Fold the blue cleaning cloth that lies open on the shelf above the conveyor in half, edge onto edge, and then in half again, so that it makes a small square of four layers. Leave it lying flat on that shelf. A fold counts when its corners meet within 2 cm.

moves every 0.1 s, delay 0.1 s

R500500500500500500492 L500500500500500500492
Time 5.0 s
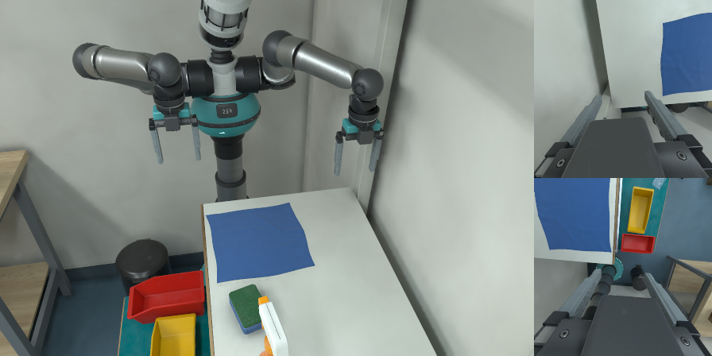C539 R440656465500600500401500484080e386608503 L549666464499600500401499484080e503604513

R503505497500505500500 L495503498501494500500
R508512492499514500485 L488508495504485501484
R512518488499521500500 L482513492506478502500
R515522485499525500484 L478517491507473503484
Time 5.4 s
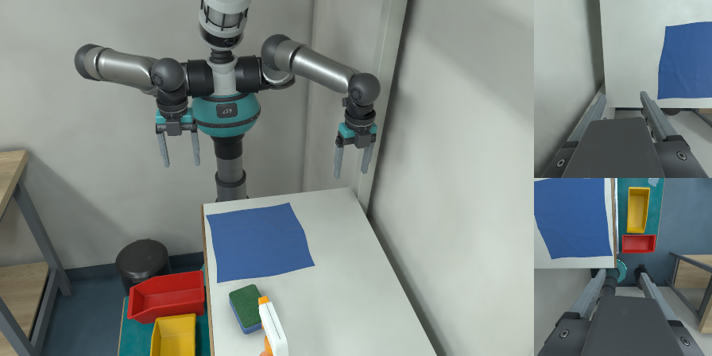C539 R442659462500600499400500498061e387608502 L545668463498600504405499469061e502606512

R517526483499529500500 L475519490507469504500
R518528482499532500480e522503489 L472520489507466505481e505518490
R519529481498534501500 L471521489507464507500e507516492
R520530481498535501488 L470521489506463508488e504515492
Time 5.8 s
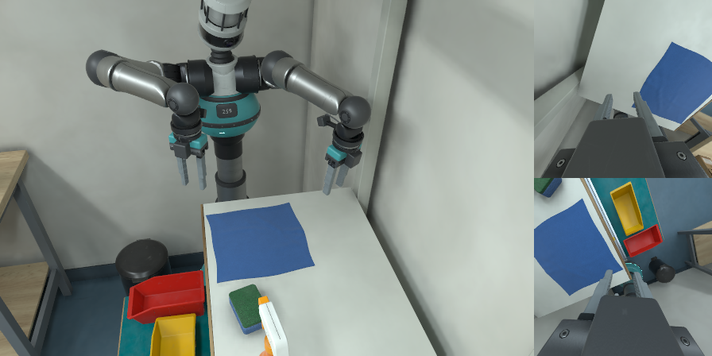C539 R449670455499600498409500542034e395610498 L533676458487598512430499429034e502615507

R520530481498535501500 L470521488505463509500e500512495
R519529481499534501500 L470521488504463510500e496508497
R518528482499532501500 L472520489502465510500e492503499
R517526483499530501500 L474518490501468509500
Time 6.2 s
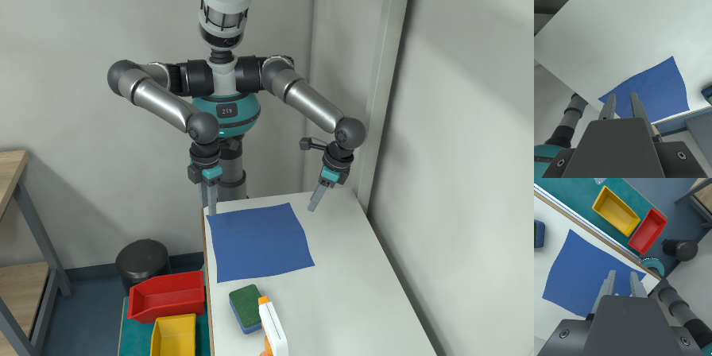C539 R458683446495600498442499582026e409614492 L520686453468594507478500402027e502620504

R515523486499527501500 L477515491500472508500
R513519488499522501500 L480513492499476507500
R509513491499515500500 L487509495499484504500
L495504499500493502500
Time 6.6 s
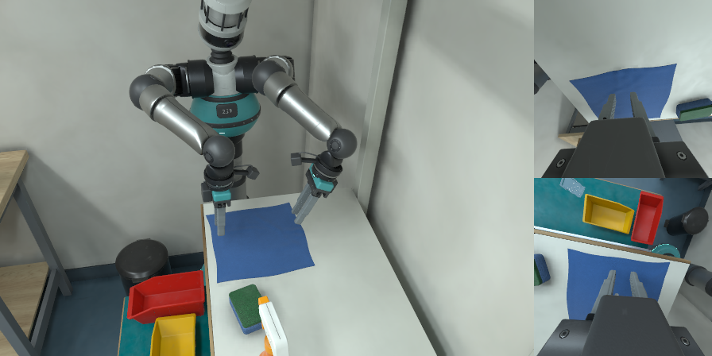C539 R464693440493600499476499597026e421622489 L511692450458590492518500402027e496620505

R500501499499501500500
hold
hold
R501506499 L501507500
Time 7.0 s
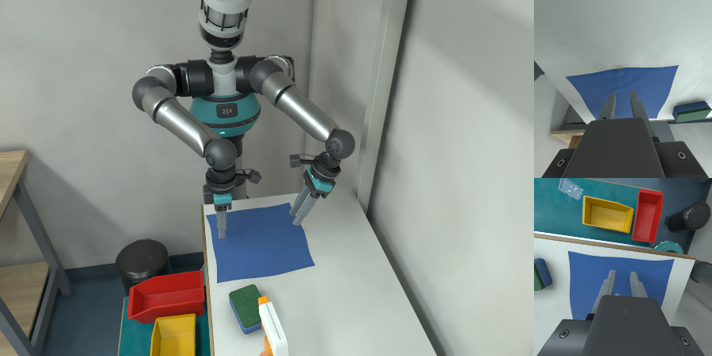C539 R465694440493600498479500598026e423623489 L510693450457590491521500402027e495620505

R502517496 L501518501
R501524496 L500523501500501500500
R501522498 L500522500
R500515500 L499515500
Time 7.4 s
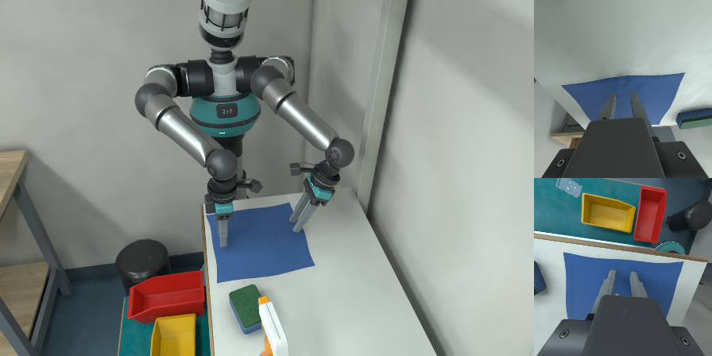C539 R465701438493600498479500598026e424627488 L511700450457590491520500402027e495623504

R500508501500501500500 L498508500
R500504500 L498504500
R499503500 L499503500
R499504500 L499502500
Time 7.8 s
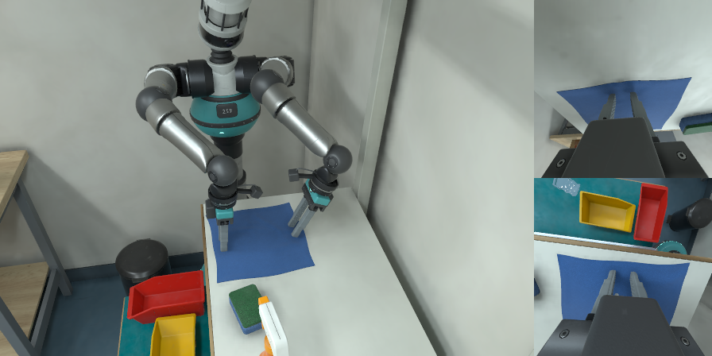C539 R465704438493600498480500598026e424629487 L510704450457590491520500402027e495626503

hold
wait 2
L500501499
L499503499
L499504499
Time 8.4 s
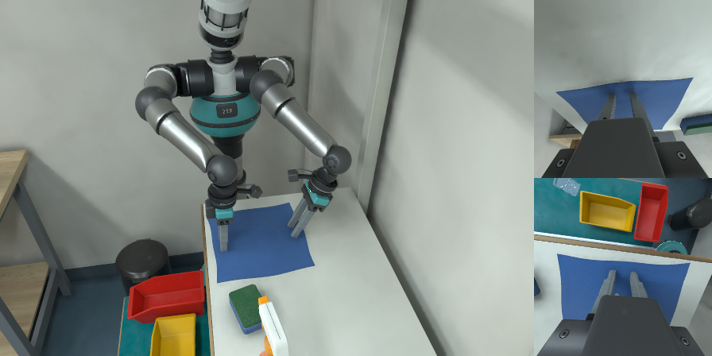C539 R465704438493600498480501598026e424629487 L510704450457590491520500402027e495626503

L499503499
L498504499
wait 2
R499503500501499500497 L499504499500500500497
R499504500501500500500
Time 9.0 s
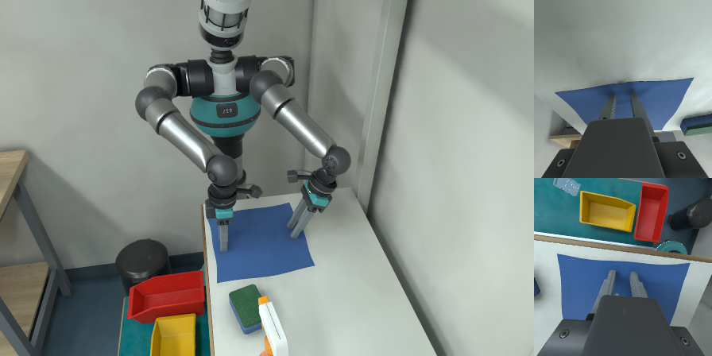C539 R465704438493600498480501598026e424629487 L509705450457590491520500402027e494626503

R499504500500501501497 L499504499500501500497
hold
R500504500501499501497 L500504500500499500497
R500504500501499500500
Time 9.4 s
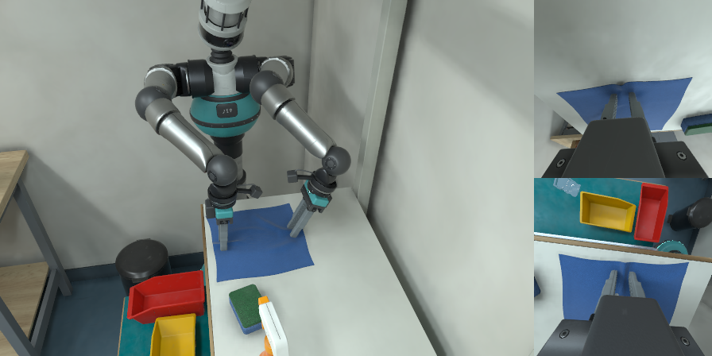C539 R465704438493600498480501598021e424629487 L509705450457590491519500402021e495626503

R500504500501500500497 L499504499500500499497
hold
R500504500500500500497 L500504499501500500497
R500504500500499500500
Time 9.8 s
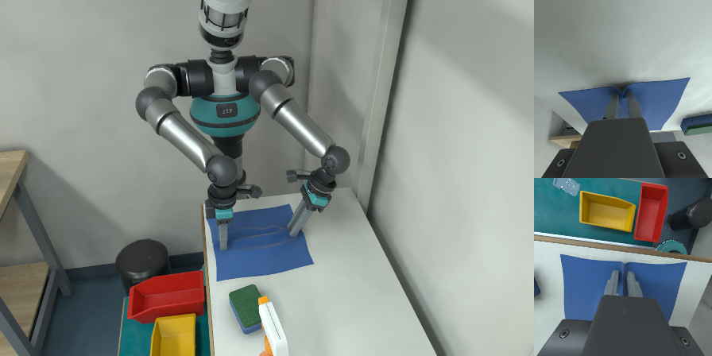C539 R465704438493600498480500598016e424630487 L509705450457590491520499402016e494626503

R499504500501499501497 L500504499500500500497
hold
R500504500501500500497 L499505500500500500497
hold
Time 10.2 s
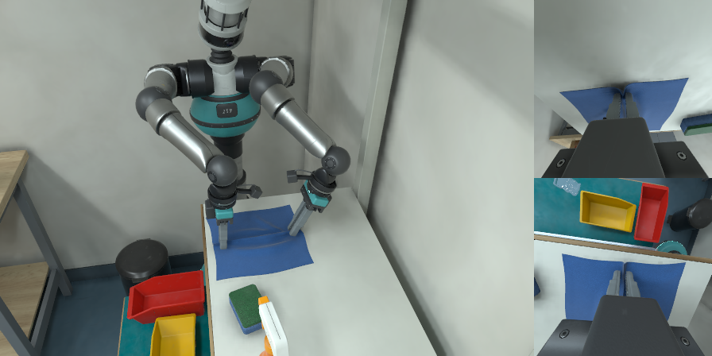C539 R465704438493600498479500598010e424630487 L509705450457590491520500402009e494626503

R499504500500500501497 L500504499501500500497
R500504500500500501500
R500504500
hold
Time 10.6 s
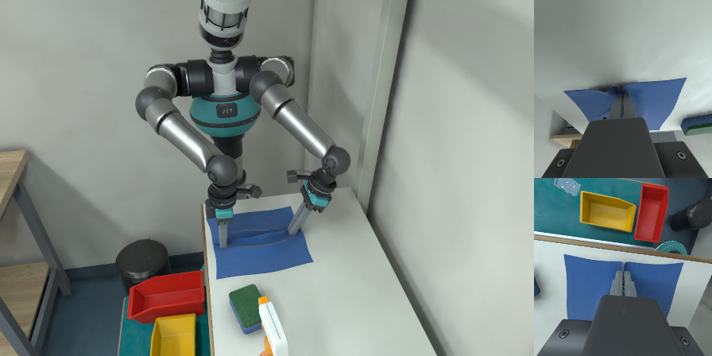C539 R465704438493600498480501598002e424629487 L509704450457590491520500402002e494626503

hold
R500493499501500500506 L502494499500499500506
R501481497 L504481498500499499500
R506468492 L508468492499500499500
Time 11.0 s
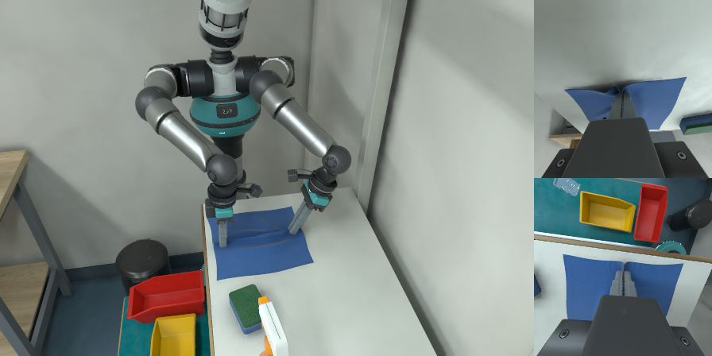C539 R465702438493600499480500598002e424629487 L510702449457590491521500402002e494626503

R512462488498501500500 L513462486498501498500
R520460479492502499500 L522460477493501497500
R526461473487502498500 L528461471488502496500e525489502
R527466472481502497500 L528466469483502496500e523489503
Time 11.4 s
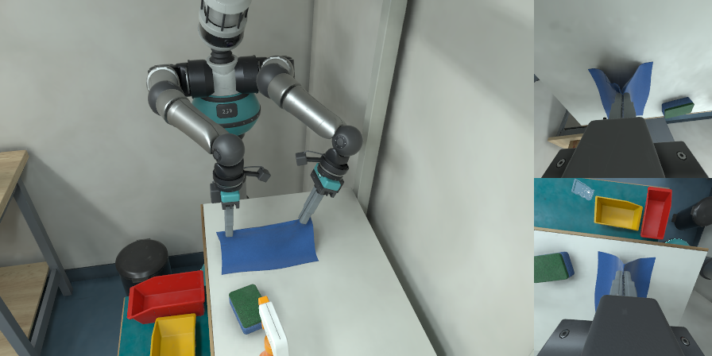C539 R472685431495599491482508598002e432626489 L517686442460591485519492402002e499622504

R525474474479502497500 L526472471481502495500e515491504
R514485484486502498500 L515484483487501497500
R505495494 L505495494
R500499498499500499500
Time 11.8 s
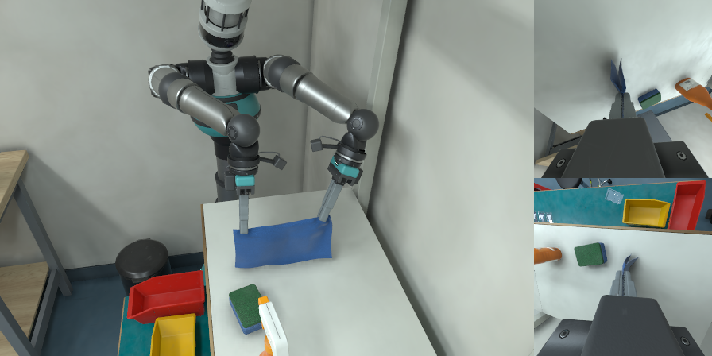C539 R480676423497595469485530594002e438622492 L525676432464587467516471406002e506618505

L500501500
hold
hold
hold
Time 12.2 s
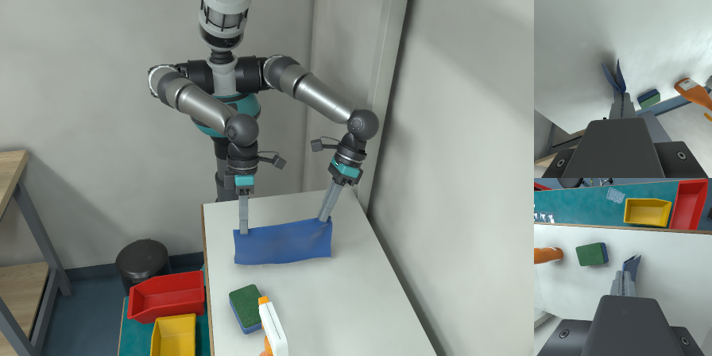C539 R480676422498595469485531594002e438622492 L525676432464587467516471406002e506618505

hold
hold
hold
hold
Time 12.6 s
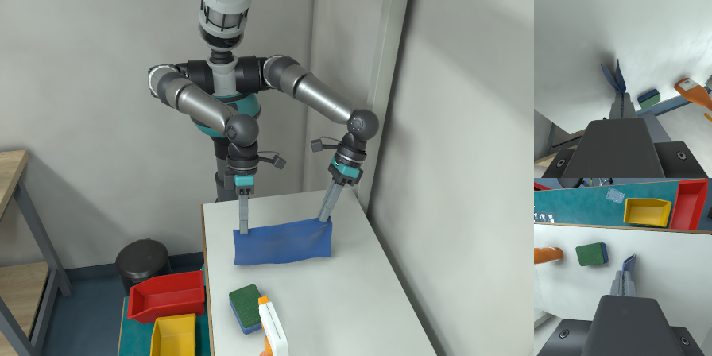C539 R480676422498595469485531594002e437622492 L525676432464587467516471406002e506618505

hold
hold
hold
hold
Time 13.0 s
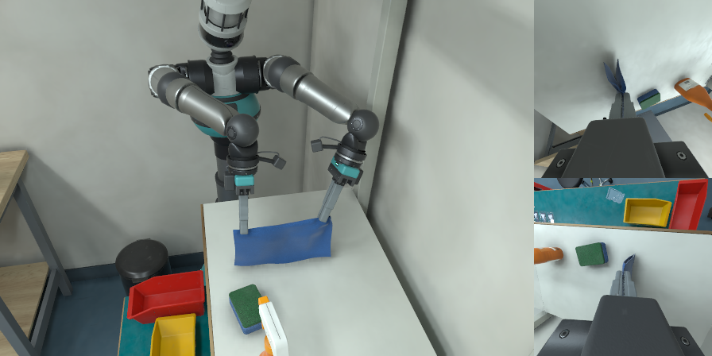C539 R480676422498595469485531594002e437622492 L525676432464587467516471406002e506618505

hold
hold
hold
hold
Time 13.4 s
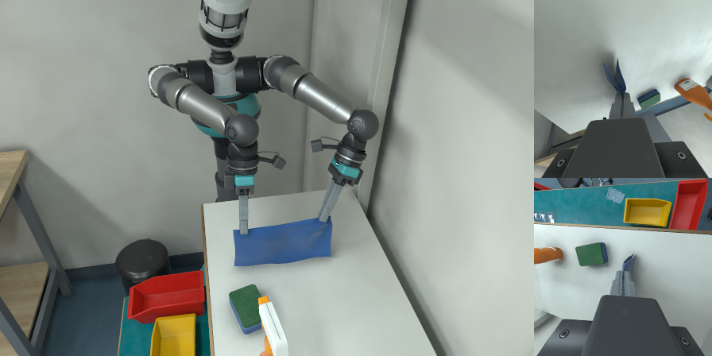C539 R480676422498595469485531594002e437622492 L525676432464587467516471406002e506618505

hold
hold
hold
hold
R499500506496500500500 L499500506496500499500
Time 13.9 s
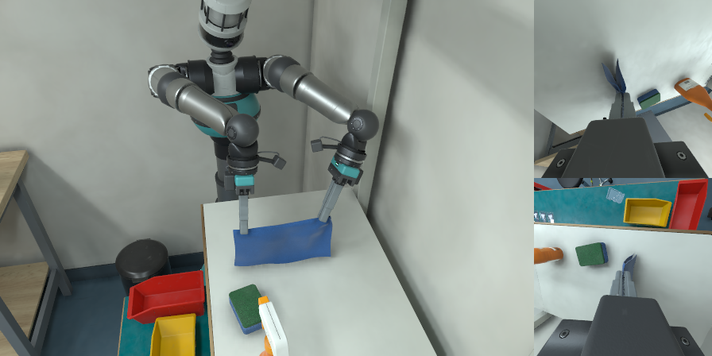C539 R480676422498595469485531594002e437622492 L525676432464587467516471406002e506618505

R497500513492500499500 L498500513493501498500
R494503522491500498500 L495503522492501498500
R494509528493500498500e471477506 L495509528493500499500
R495515533496500500500e478483506 L496515532496500500500e481485511
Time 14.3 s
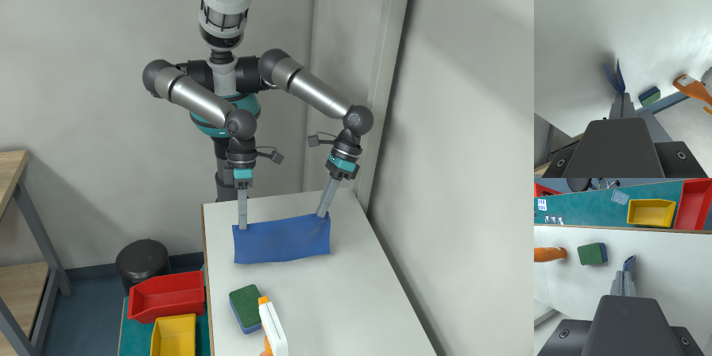C539 R479676427500592460485540591002e428613494 L524677437465585460515463408002e498613508

R495518536 L496518534e491483512
R494521537501500500500 L495521535e499482512
R494522536502500500500 L494523535502500501500e502485510
R494524533e493500499 L494525533e500493505
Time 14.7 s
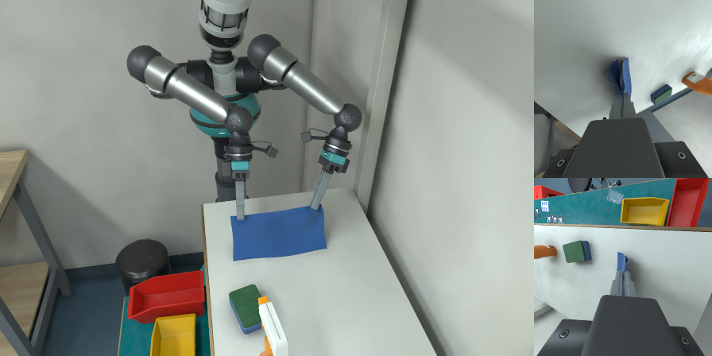C539 R477684442500590456485543589002e420606497 L522685452465583456515459410002e493605513

R495524530502500501500e493506496 L496525530502500500500e499499501
R495523526 L496523525502501500500
R496522522502500500500 L497522522
R497517518 L498518518501500501500
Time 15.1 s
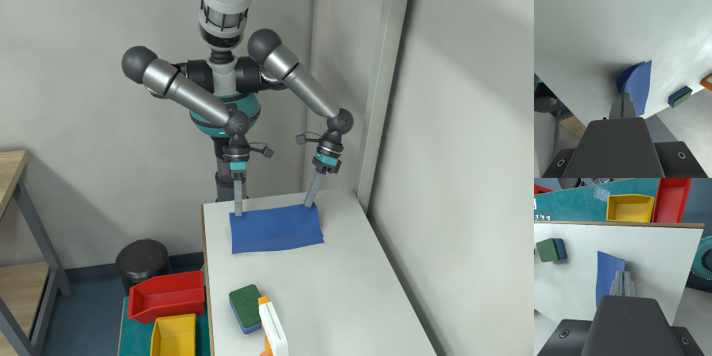C539 R475694455500591458485541590002e418607496 L520695465465584459515461409002e493604514

R498511515501500500510 L498511514501500501510
R498505509500500501508 L498505509501500500508
R499500503500500501516 L499500504500500500516
R500497500 L500497500
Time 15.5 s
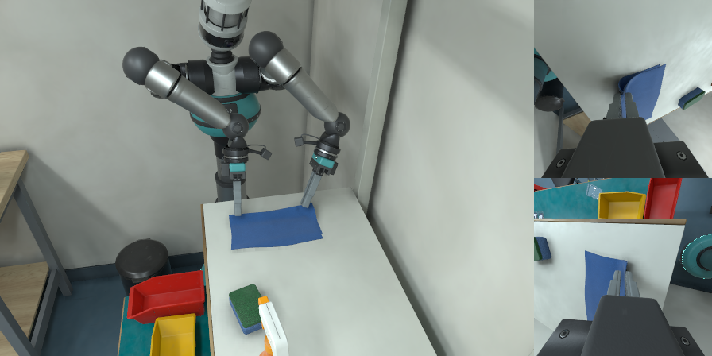C539 R474699462499591459485540590010e419608496 L519701471464584460515463408010e494605514

R500496500500500500512 L500496500500500500509
R500493502 L499493501
R500489504 L499490503
R499485505 L499486504e500488509
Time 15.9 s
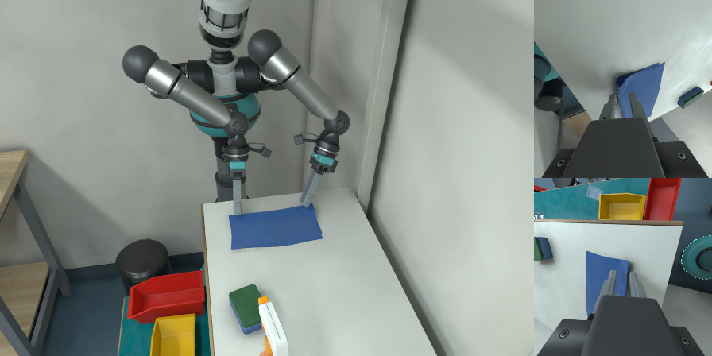C539 R473698462499591459485540590024e418607497 L519699472464584460515462409025e493604515

R499483505 L500484505e504483513
R500488503 L500488503e504487511
R500495501
hold
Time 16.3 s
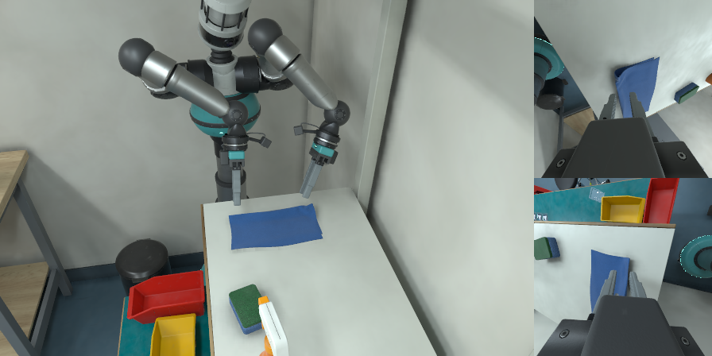C539 R473691464499591459485540590024e416603499 L519693473464584459515462409025e494598519

hold
L502503498507499499497
L504506496514499499497
L505508494517499498497
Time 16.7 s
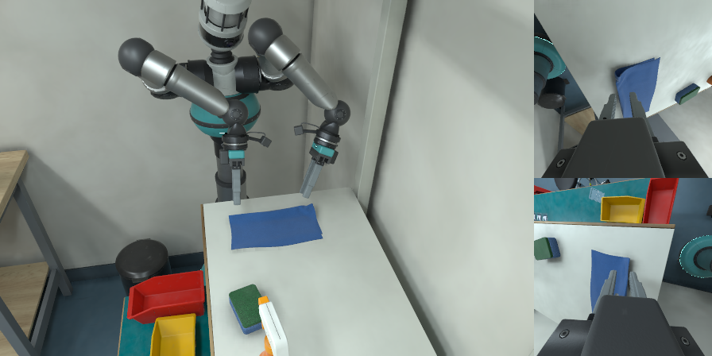C539 R473691464499591459485540590024e416603499 L519693473465586463515466407023e493599518

L505509494518498497497e501514488
L505508496518499497497
L504508499516499497497
L502510501510499498497
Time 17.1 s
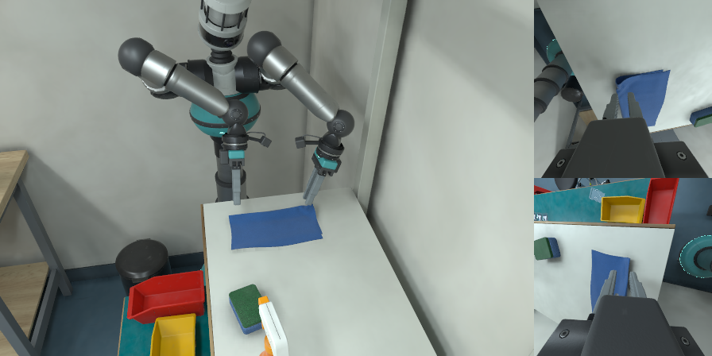C539 R473691464499591459485540590024e416603499 L521697471468594487516491402017e493606513

L500510503503500499497
R500500501 L500509506500500500497
L499509508500500500497
L498508509500500500497e501496502
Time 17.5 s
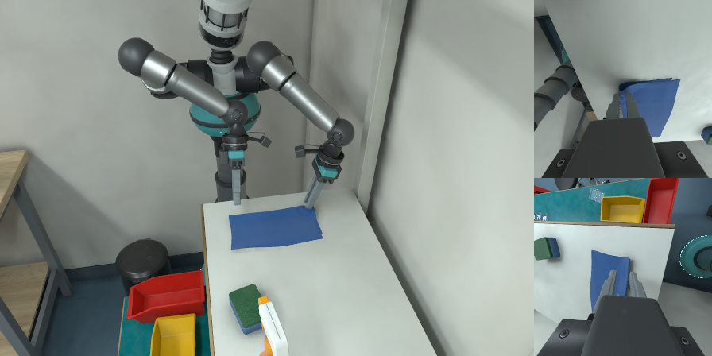C539 R473691464499591459485540590024e416603499 L521701472470595495516500401011e493610510

L498506510e503493504
L498502511500500500497e501493504
L498500510
L499497507
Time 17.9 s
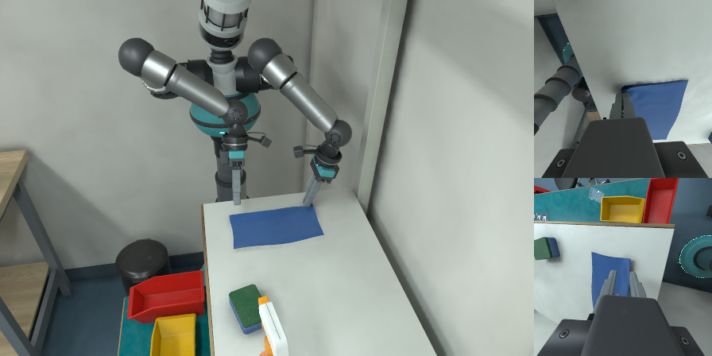C539 R473691464499591459485540590024e416603499 L521703477470595495516500401000e493608512

L499493504
L500486500e501490507
L500481497500500501500
L500480494
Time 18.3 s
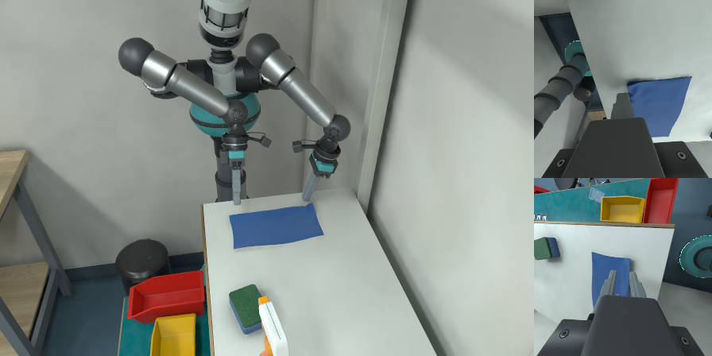C539 R473691464499591459485540590024e416603499 L520700478470595495516500401000e493605514

L499483492500500501500
L499490494
hold
L500500500
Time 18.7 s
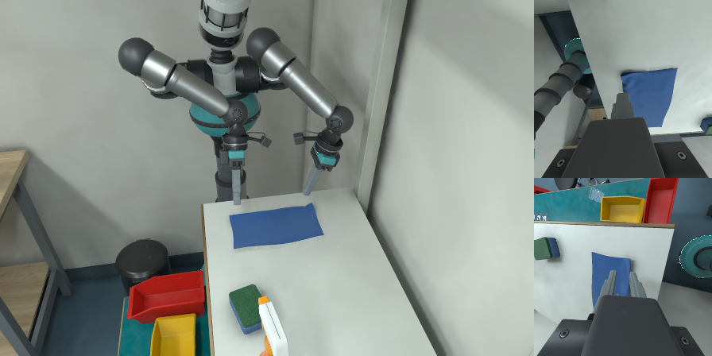C539 R473691464499591459485540590024e416603499 L520693476469595495516500401000e493603515

hold
R501500499501499500503 L500499499500500500512
R505499497502491500500 L505495497500500499500
R510499495504482500505 L510490494500500497529
R514499494506476501500 L514486492501500495500
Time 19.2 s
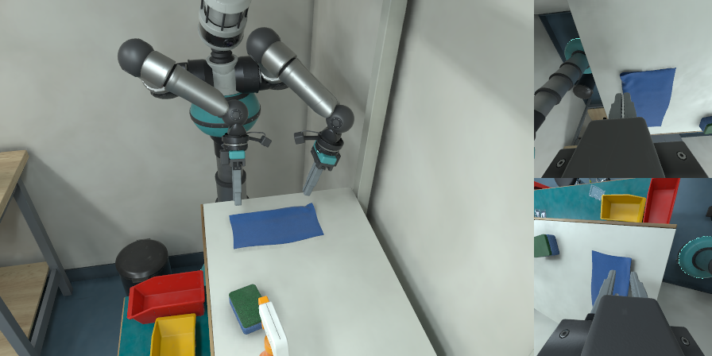C539 R474691464501592461480539590027e415604498 L521692475469595495516500401008e493603515

R516499492507472503504 L516484491501500494533
R519499491507468504500 L518483490501500493500
R520500491507465505505 L519482488501500493536e505500500
R521501491507463506500 L520482488501500493500e507501499
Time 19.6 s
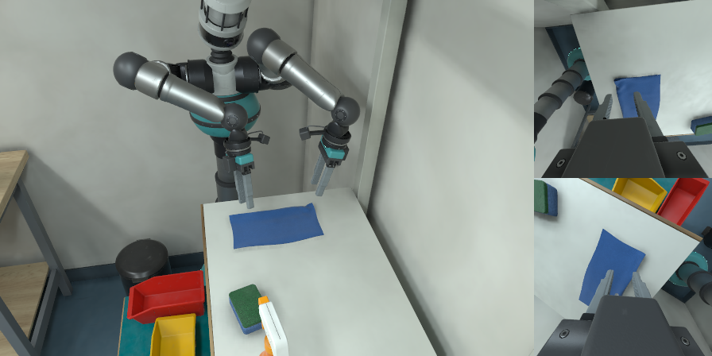C539 R481690460511596473444528577034e413611494 L528685471478597496516500401044e493603515

R522501490506462507500 L521482488501500492527e507503497
R521502490505462508500 L521484488502499492500e507504496
R520503491503463508500 L520485489501499493500
R519504491502466508500 L518487489501500494500
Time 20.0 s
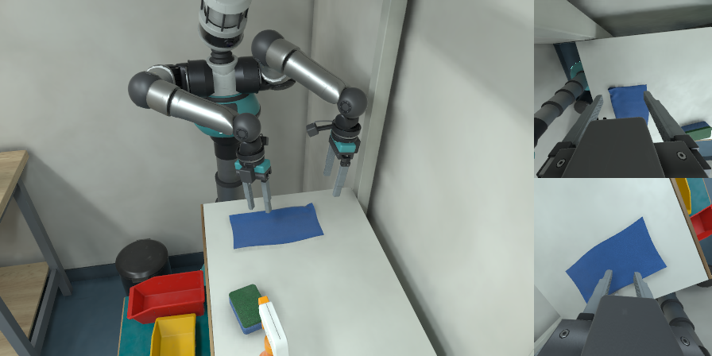C539 R490691456511599490408514537039e423622489 L537678466489599498516500401080e496604514

R517504492501469507500 L517488490501500494500
R515504492500473506500 L515491492501500494500
R512503493499478505500 L512492493500500495500
R507502497499487503500 L506496496
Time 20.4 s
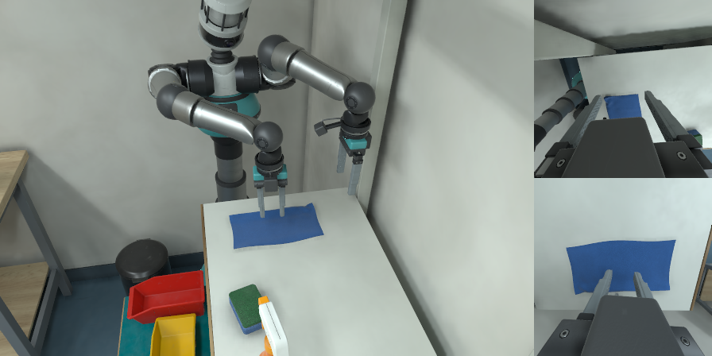C539 R498693453503600496400503491039e438629490 L544672461498600500517500401080e500607512

R502500499
hold
hold
hold
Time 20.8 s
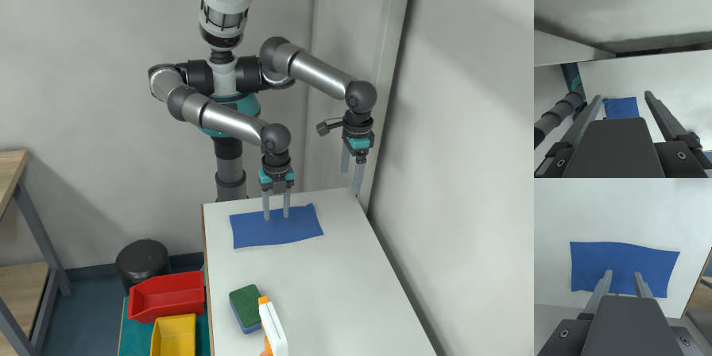C539 R500693452501600496402500480039e442631491 L546671460500600500517500401080e501607511

hold
R500506500
R500517500500499500500
R500524501
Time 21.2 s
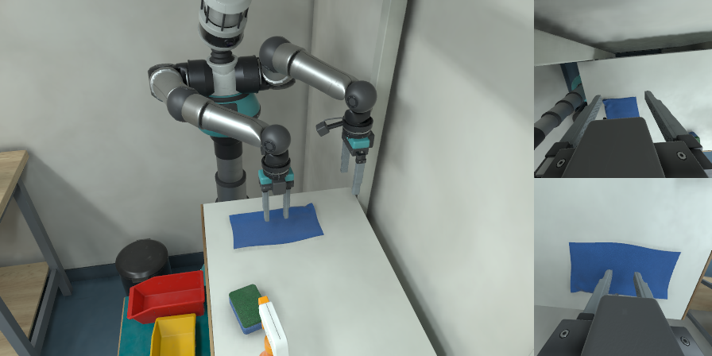C539 R500695452501600496402500480039e442631491 L546671461500600500516499401080e501607511

R500522501500499500500
R500516500
R500509500
R501505500
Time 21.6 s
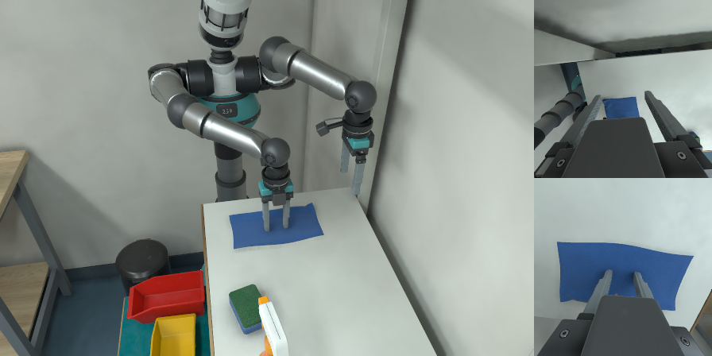C539 R500704452501600496402500479039e442636490 L546671460500600500516500401080e501607511

R500503500
R500503500
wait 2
R500503500500500500497
R500503500500501500500
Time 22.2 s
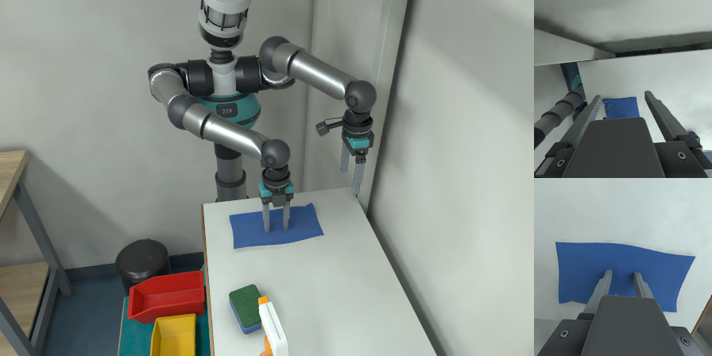C539 R500704452501600495402500479039e442636490 L546671461500600499516499401080e501607511

R500503500500501500497
R500504500500500500500
R500504500500499500497
R500503500500500500500
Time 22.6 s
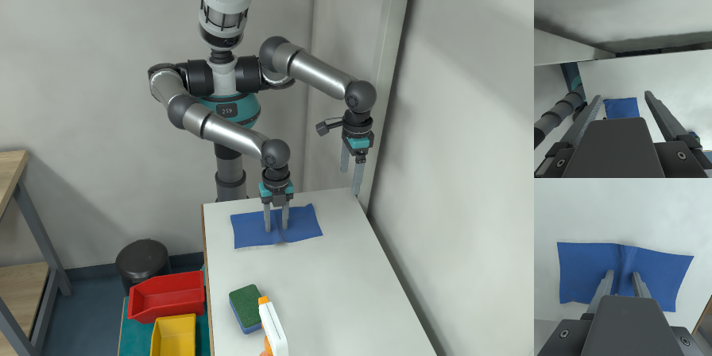C539 R500704452501600495402500479032e442636490 L546671461500600499516499401080e501607511

R500503500500500500497
hold
R500504500500500500497
hold
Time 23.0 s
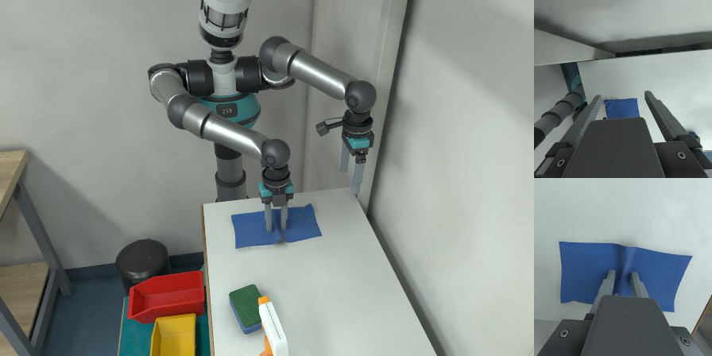C539 R500704452501600495402500479026e442636490 L546671461500600500516499401080e501607511

R500504500501500500497
hold
R500503500500499500497
hold
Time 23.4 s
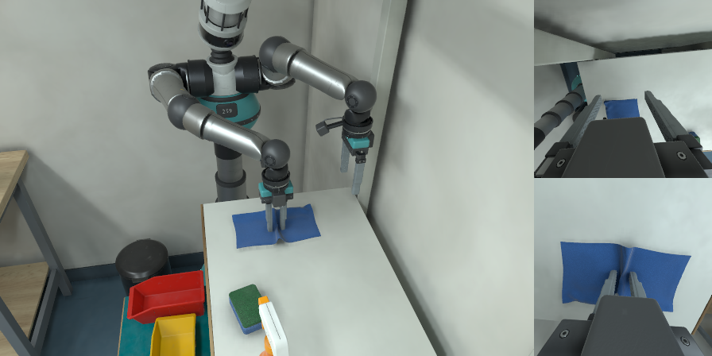C539 R500704452501600495402500479021e442636490 L546671461500600499516499401080e501607511

R500504500500500500497
hold
R500503500500500500497
hold
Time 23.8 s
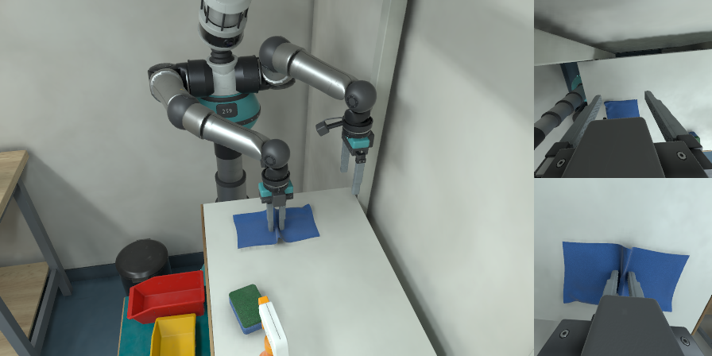C539 R500704452501600495402500479015e442636490 L546671461500600499516499401080e501607511

R500504500500500500497
hold
R500503501501500500497
hold
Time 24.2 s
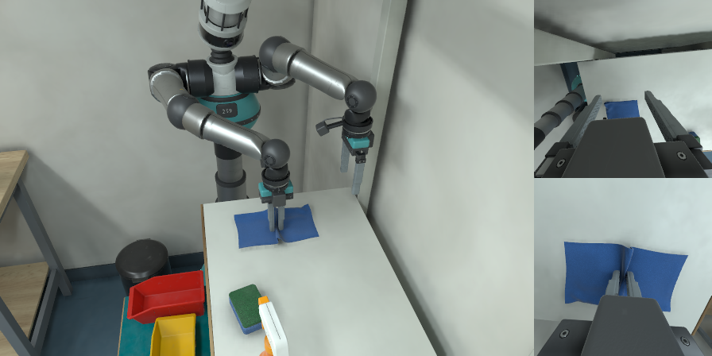C539 R500704452501600495402500479010e442636490 L546671461500600499516499401080e501607511

R500504500500500500497
hold
R500504500500500501497
hold
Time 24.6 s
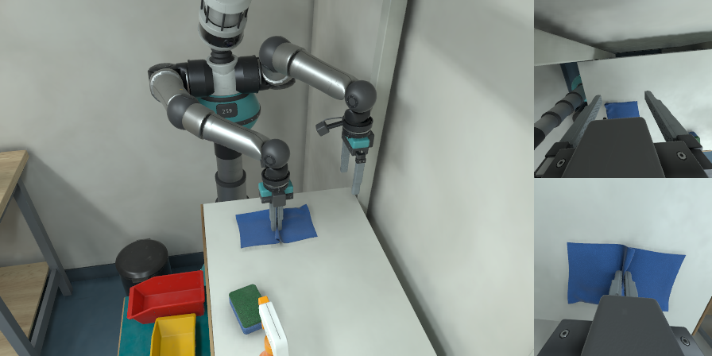C539 R500704452501600495402500479003e442636490 L546671461500600499516499401080e501607511

hold
hold
R500503500
R500503500500499500506
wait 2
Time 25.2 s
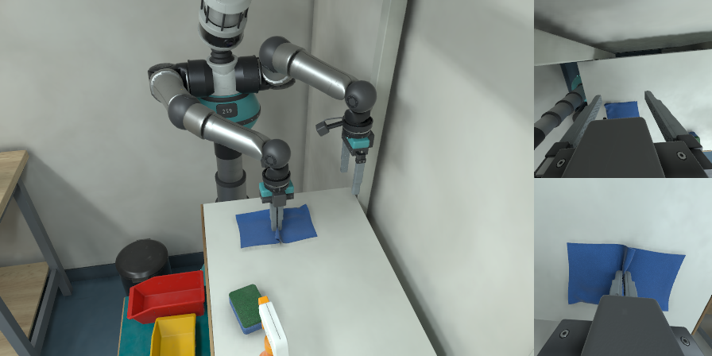C539 R500704452501600495402500479003e442636490 L546671461500600500516499401080e501607511

hold
hold
R499492500
R500480500
R501470500
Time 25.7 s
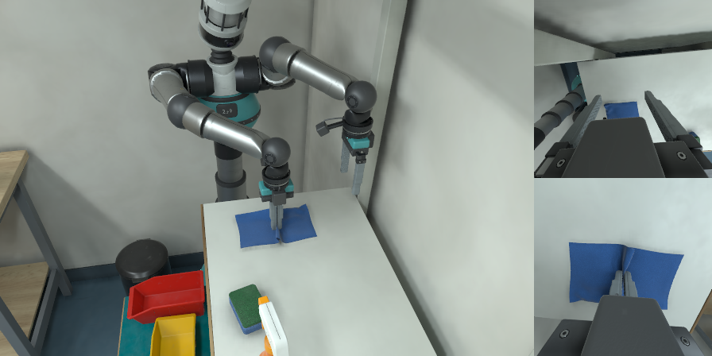C539 R500702452501600495402500478003e442636490 L546671460500600500516500401080e501607511

R501465501
R502462500501500498500
R503462499501500495500
R503467499502500492500
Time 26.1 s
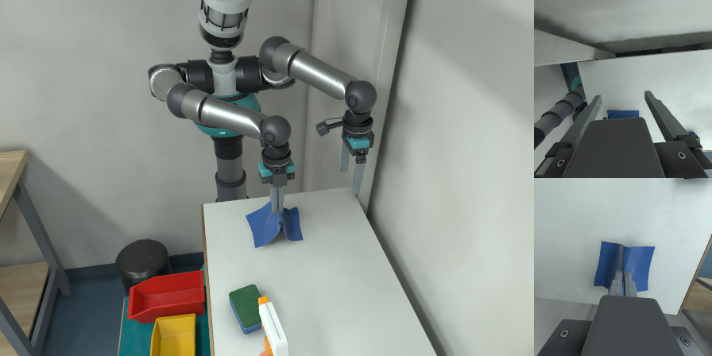C539 R501686452503600496402502478003e442629492 L546671460500600500516500401080e501607511

R502474500503500490500
R501485500502500493500
hold
R501500500
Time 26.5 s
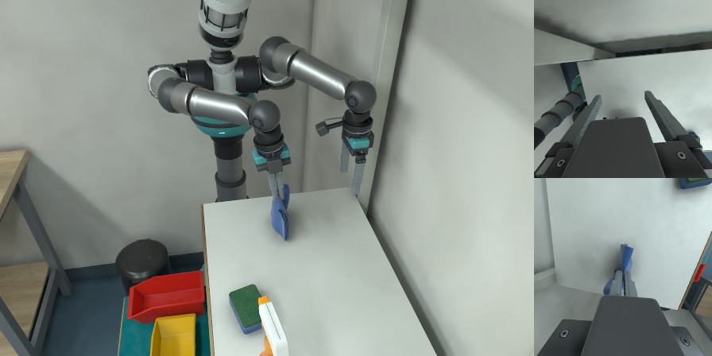C539 R501677452514599498403513479003e438625491 L546671460500600500516500401080e501607511

hold
hold
hold
hold
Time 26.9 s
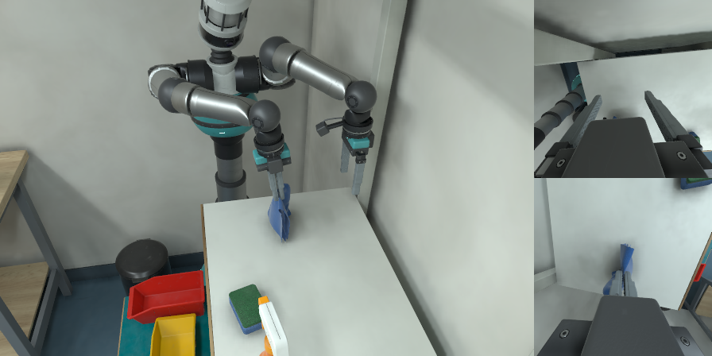C539 R501677452514599498403513479003e438625491 L546671460500600500516500401080e501607511

hold
hold
hold
hold
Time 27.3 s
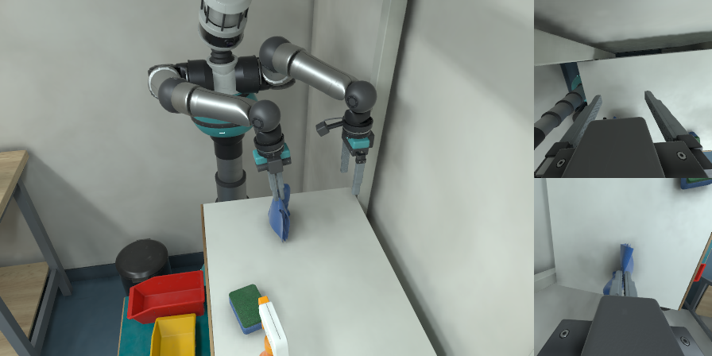C539 R501677452514599498403513479003e438625491 L546671460500600500516500401080e501607511

hold
hold
hold
hold
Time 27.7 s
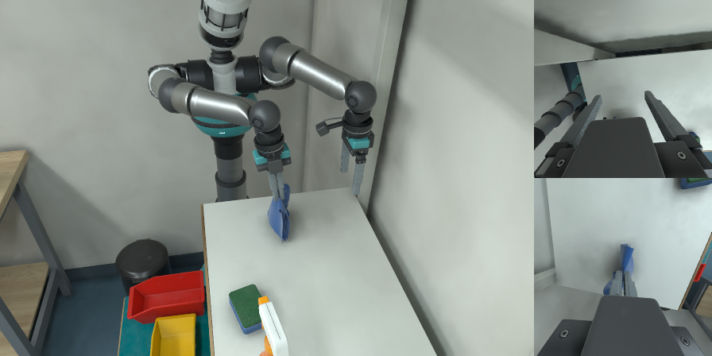C539 R501677452514599498403513479003e438625491 L546671460500600500516500401080e501607511

hold
hold
hold
hold
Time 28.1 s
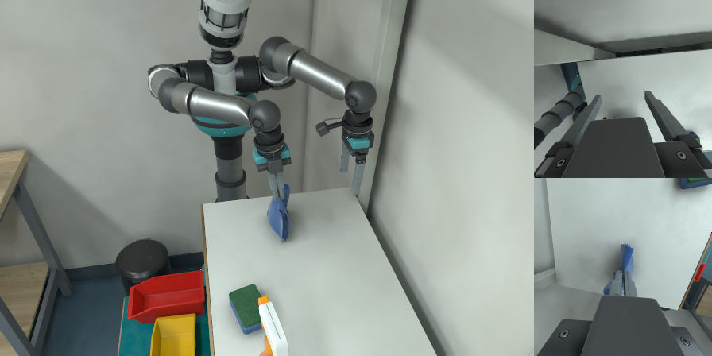C539 R501677452514599498403513479003e438625491 L546671460500600500516500401080e501607511

hold
hold
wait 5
R494501498502500492500
R486501497503500485500
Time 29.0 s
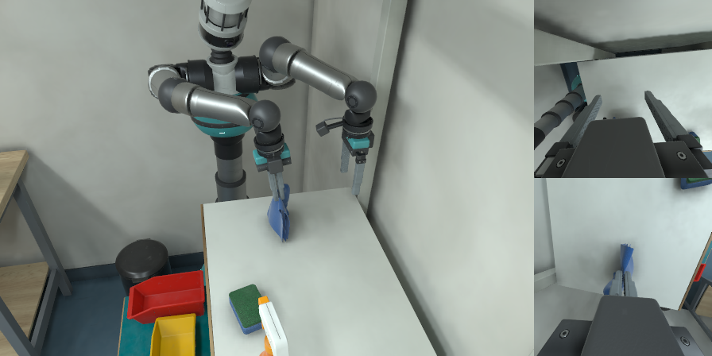C539 R501677452514599498403513479003e438625491 L546671460500600500516500401080e501607511

R477504495504500483500
R472509494504500485500
R470514494502500490500e454513496
R468517494501500495500e462510500 L501500500
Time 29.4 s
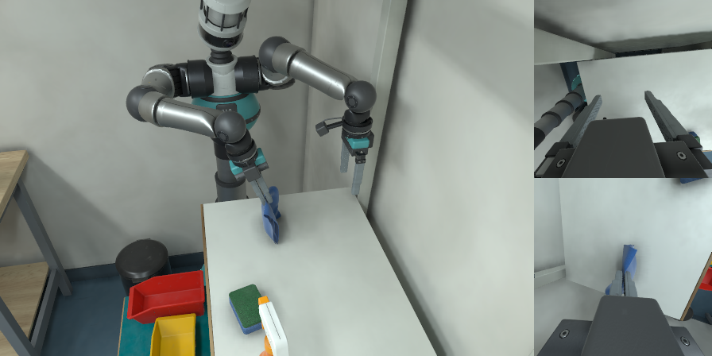C539 R492679450536593503409535480003e416629486 L545671460500600500516500401080e501607511

R467520493501500497500
R468522493501500496500
R470523493501500496500
R473522494501500496500
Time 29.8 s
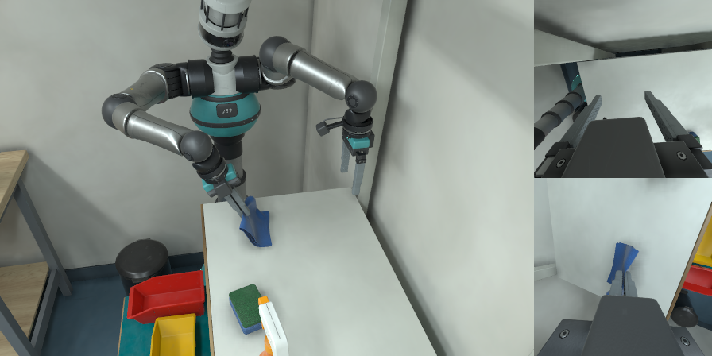C539 R478688447542591504412542480003e400635487 L546671460500600500516500401080e501607511

R477521495501500496500
R480518496501500497500
R484513497501500498500
R488509497
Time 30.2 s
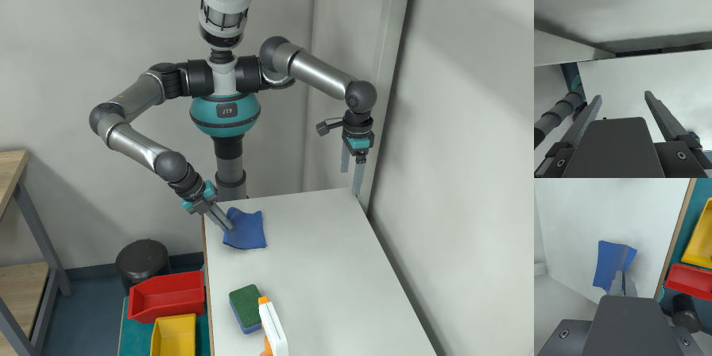C539 R468697445547588506414548481003e391642489 L546671460500600500516500401080e501607511

R493505498
hold
hold
hold
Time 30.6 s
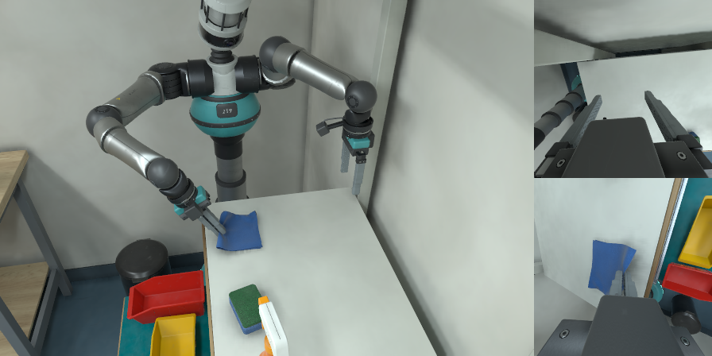C539 R464700444548587506415548481003e389644489 L546671460500600500516500401080e501607511

R500498500500500500510
R500497500500500499517
R500497500
R499496500500500500508
R497492499
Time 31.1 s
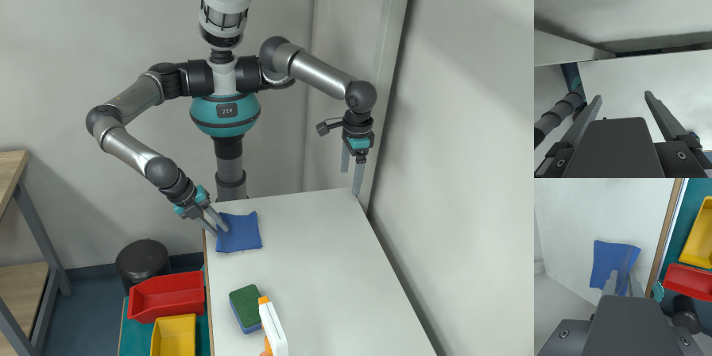C539 R464699444549587506415549481020e389644489 L546671460500600500516500401080e501607511

R495489499500500501500
R496486500499500506500
R498483502497500511500
R503484505496500517500e520472497
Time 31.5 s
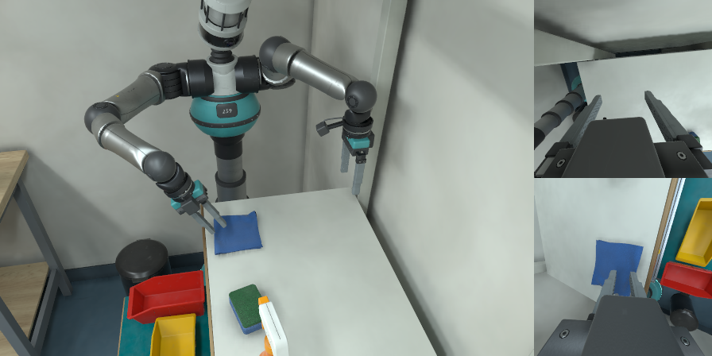C539 R462694444545589505413546481024e389640490 L546671460500600500516500401080e501607511

R506486507495500521500
R506490506495500520500
R504495504497500516500
R502498502498500509500
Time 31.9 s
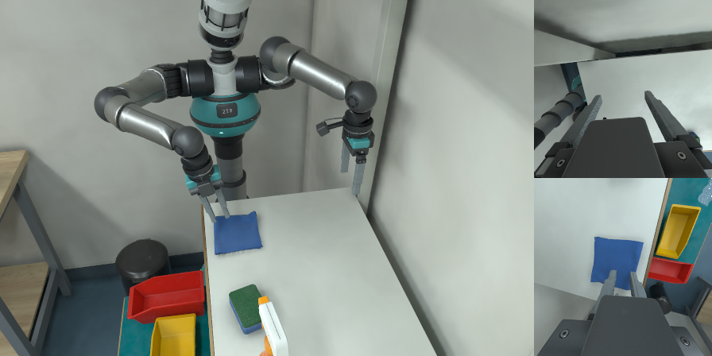C539 R464688446519598499404519479024e399629488 L546671460500600500516500401080e501607511

R501499500499500503500
hold
hold
R507502508501500502497
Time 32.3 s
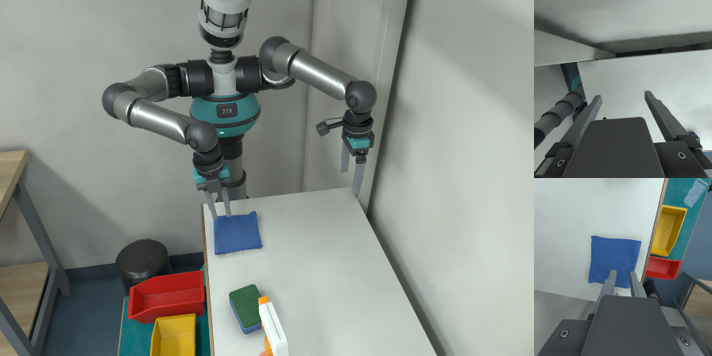C539 R465687447511599497403510479024e404627488 L546671460500600500516499401080e501607511

R514504515501500504497
R522507522501500505500
R525509527502500505497
R525511528502499505500
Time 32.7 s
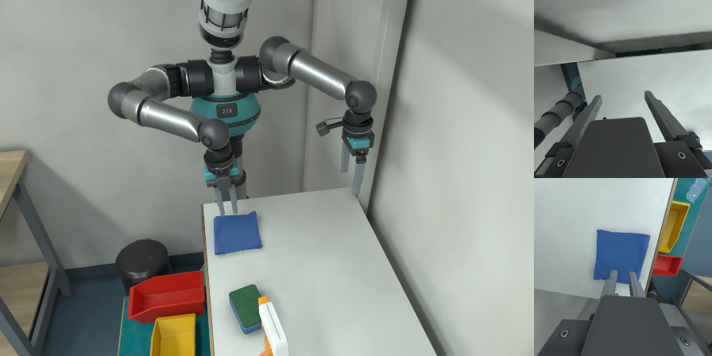C539 R471689453506600498402506479021e409626488 L546671460500600500516500401080e501607511

R522513525501500505497
R516515519501500503500
R510516512501500500497
R505515506500500499500
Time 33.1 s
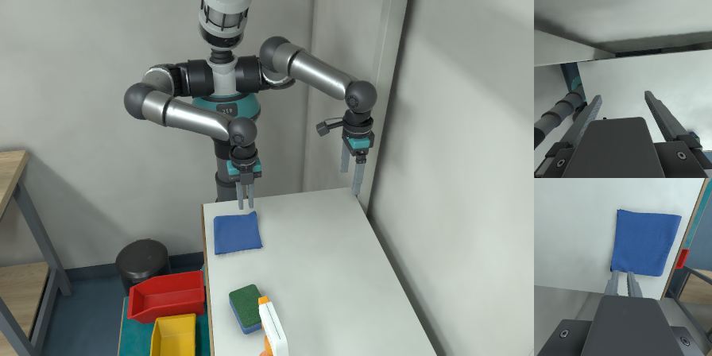C539 R480694463499600500402499479015e418627487 L546671460500600500516500401080e501607511

R502514503500500500497e503504499
R502513502e502502500
R503512501500500500497
R502510501
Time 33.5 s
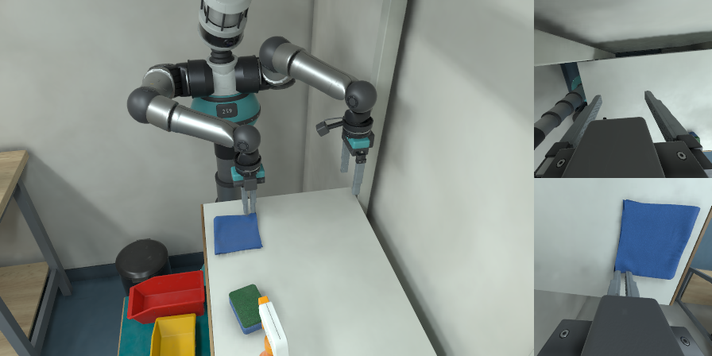C539 R482701465500600501402500479008e419629487 L546671460500600500516500401080e501607511

R500507500
R499504500
R499503499
R500503500
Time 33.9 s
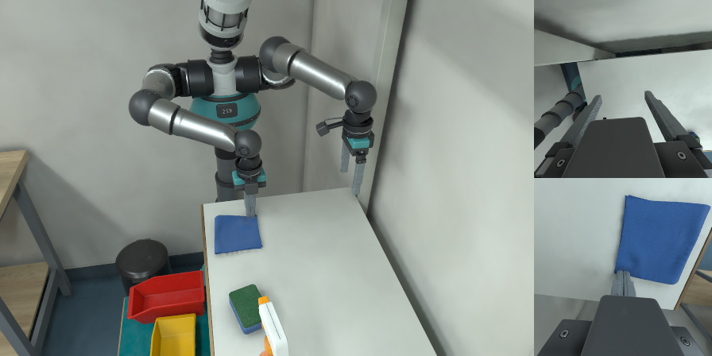C539 R482704465500600500402500479000e420631486 L546671460500600500516500401080e501607511

hold
hold
R499497500
R499490500500500500512
R499480500
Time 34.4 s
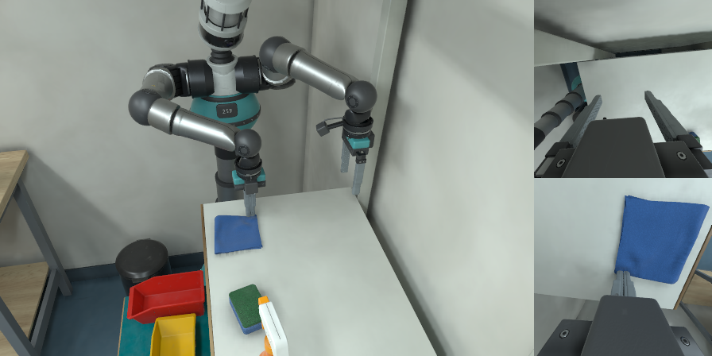C539 R482703465500600500402500479000e420631486 L546671460500600500516500401080e501607511

R497470500500500500536
R492463501
R487460501500500500540
R482461502500500500534
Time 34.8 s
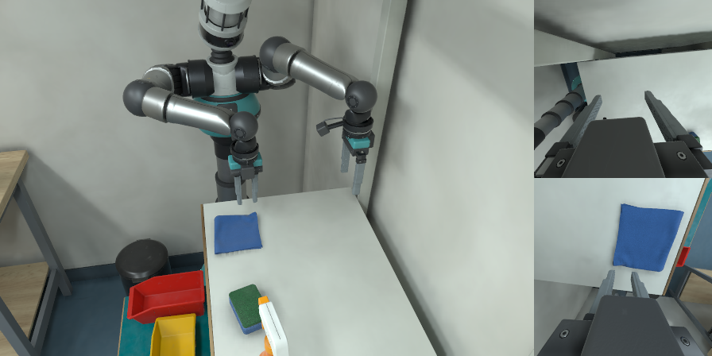C539 R480689466500600500402500479034e417625488 L546671460500600500516500401080e501607511

R478465503500500500540
R480474503500500500532
R485484502e488489506
R492493501e495493504
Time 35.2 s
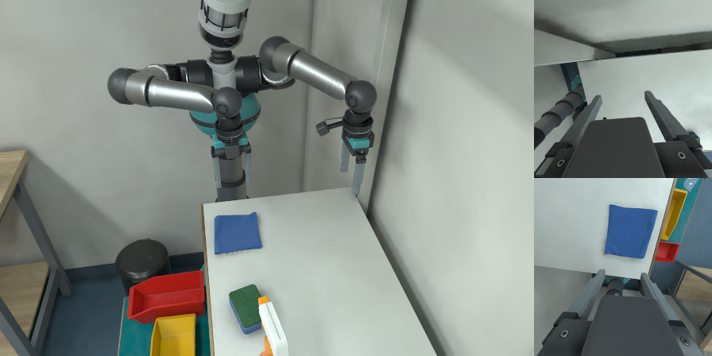C539 R471676467501600500402501479070e409618490 L546671460500600500516500401080e501607511

R498498500e500499500
hold
hold
hold
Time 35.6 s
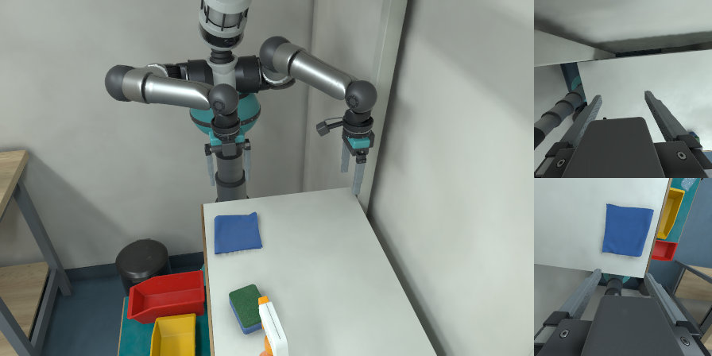C539 R470675467500600500402500479080e407617491 L546671460500600499516499401080e501607511

hold
hold
hold
hold
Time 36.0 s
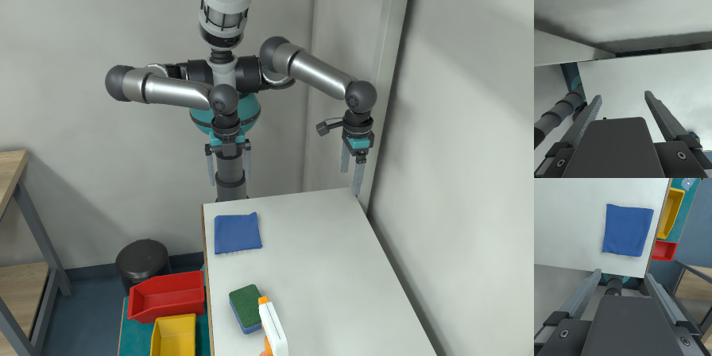C539 R470675467500600500402500479080e407617491 L546671460500600500516500401080e501607511

hold
hold
hold
hold
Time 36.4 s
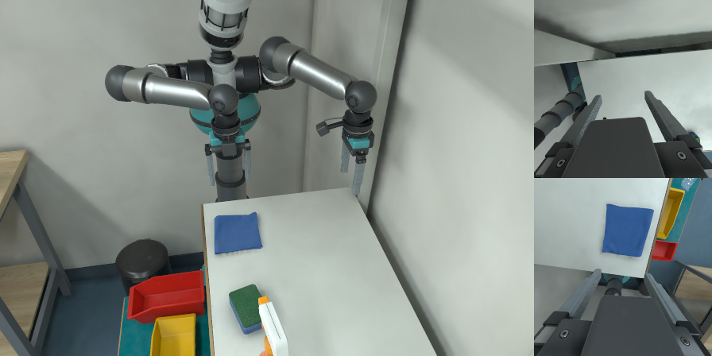C539 R470675467500600500402500479080e407617491 L546671460500600500516500401080e501607511

done
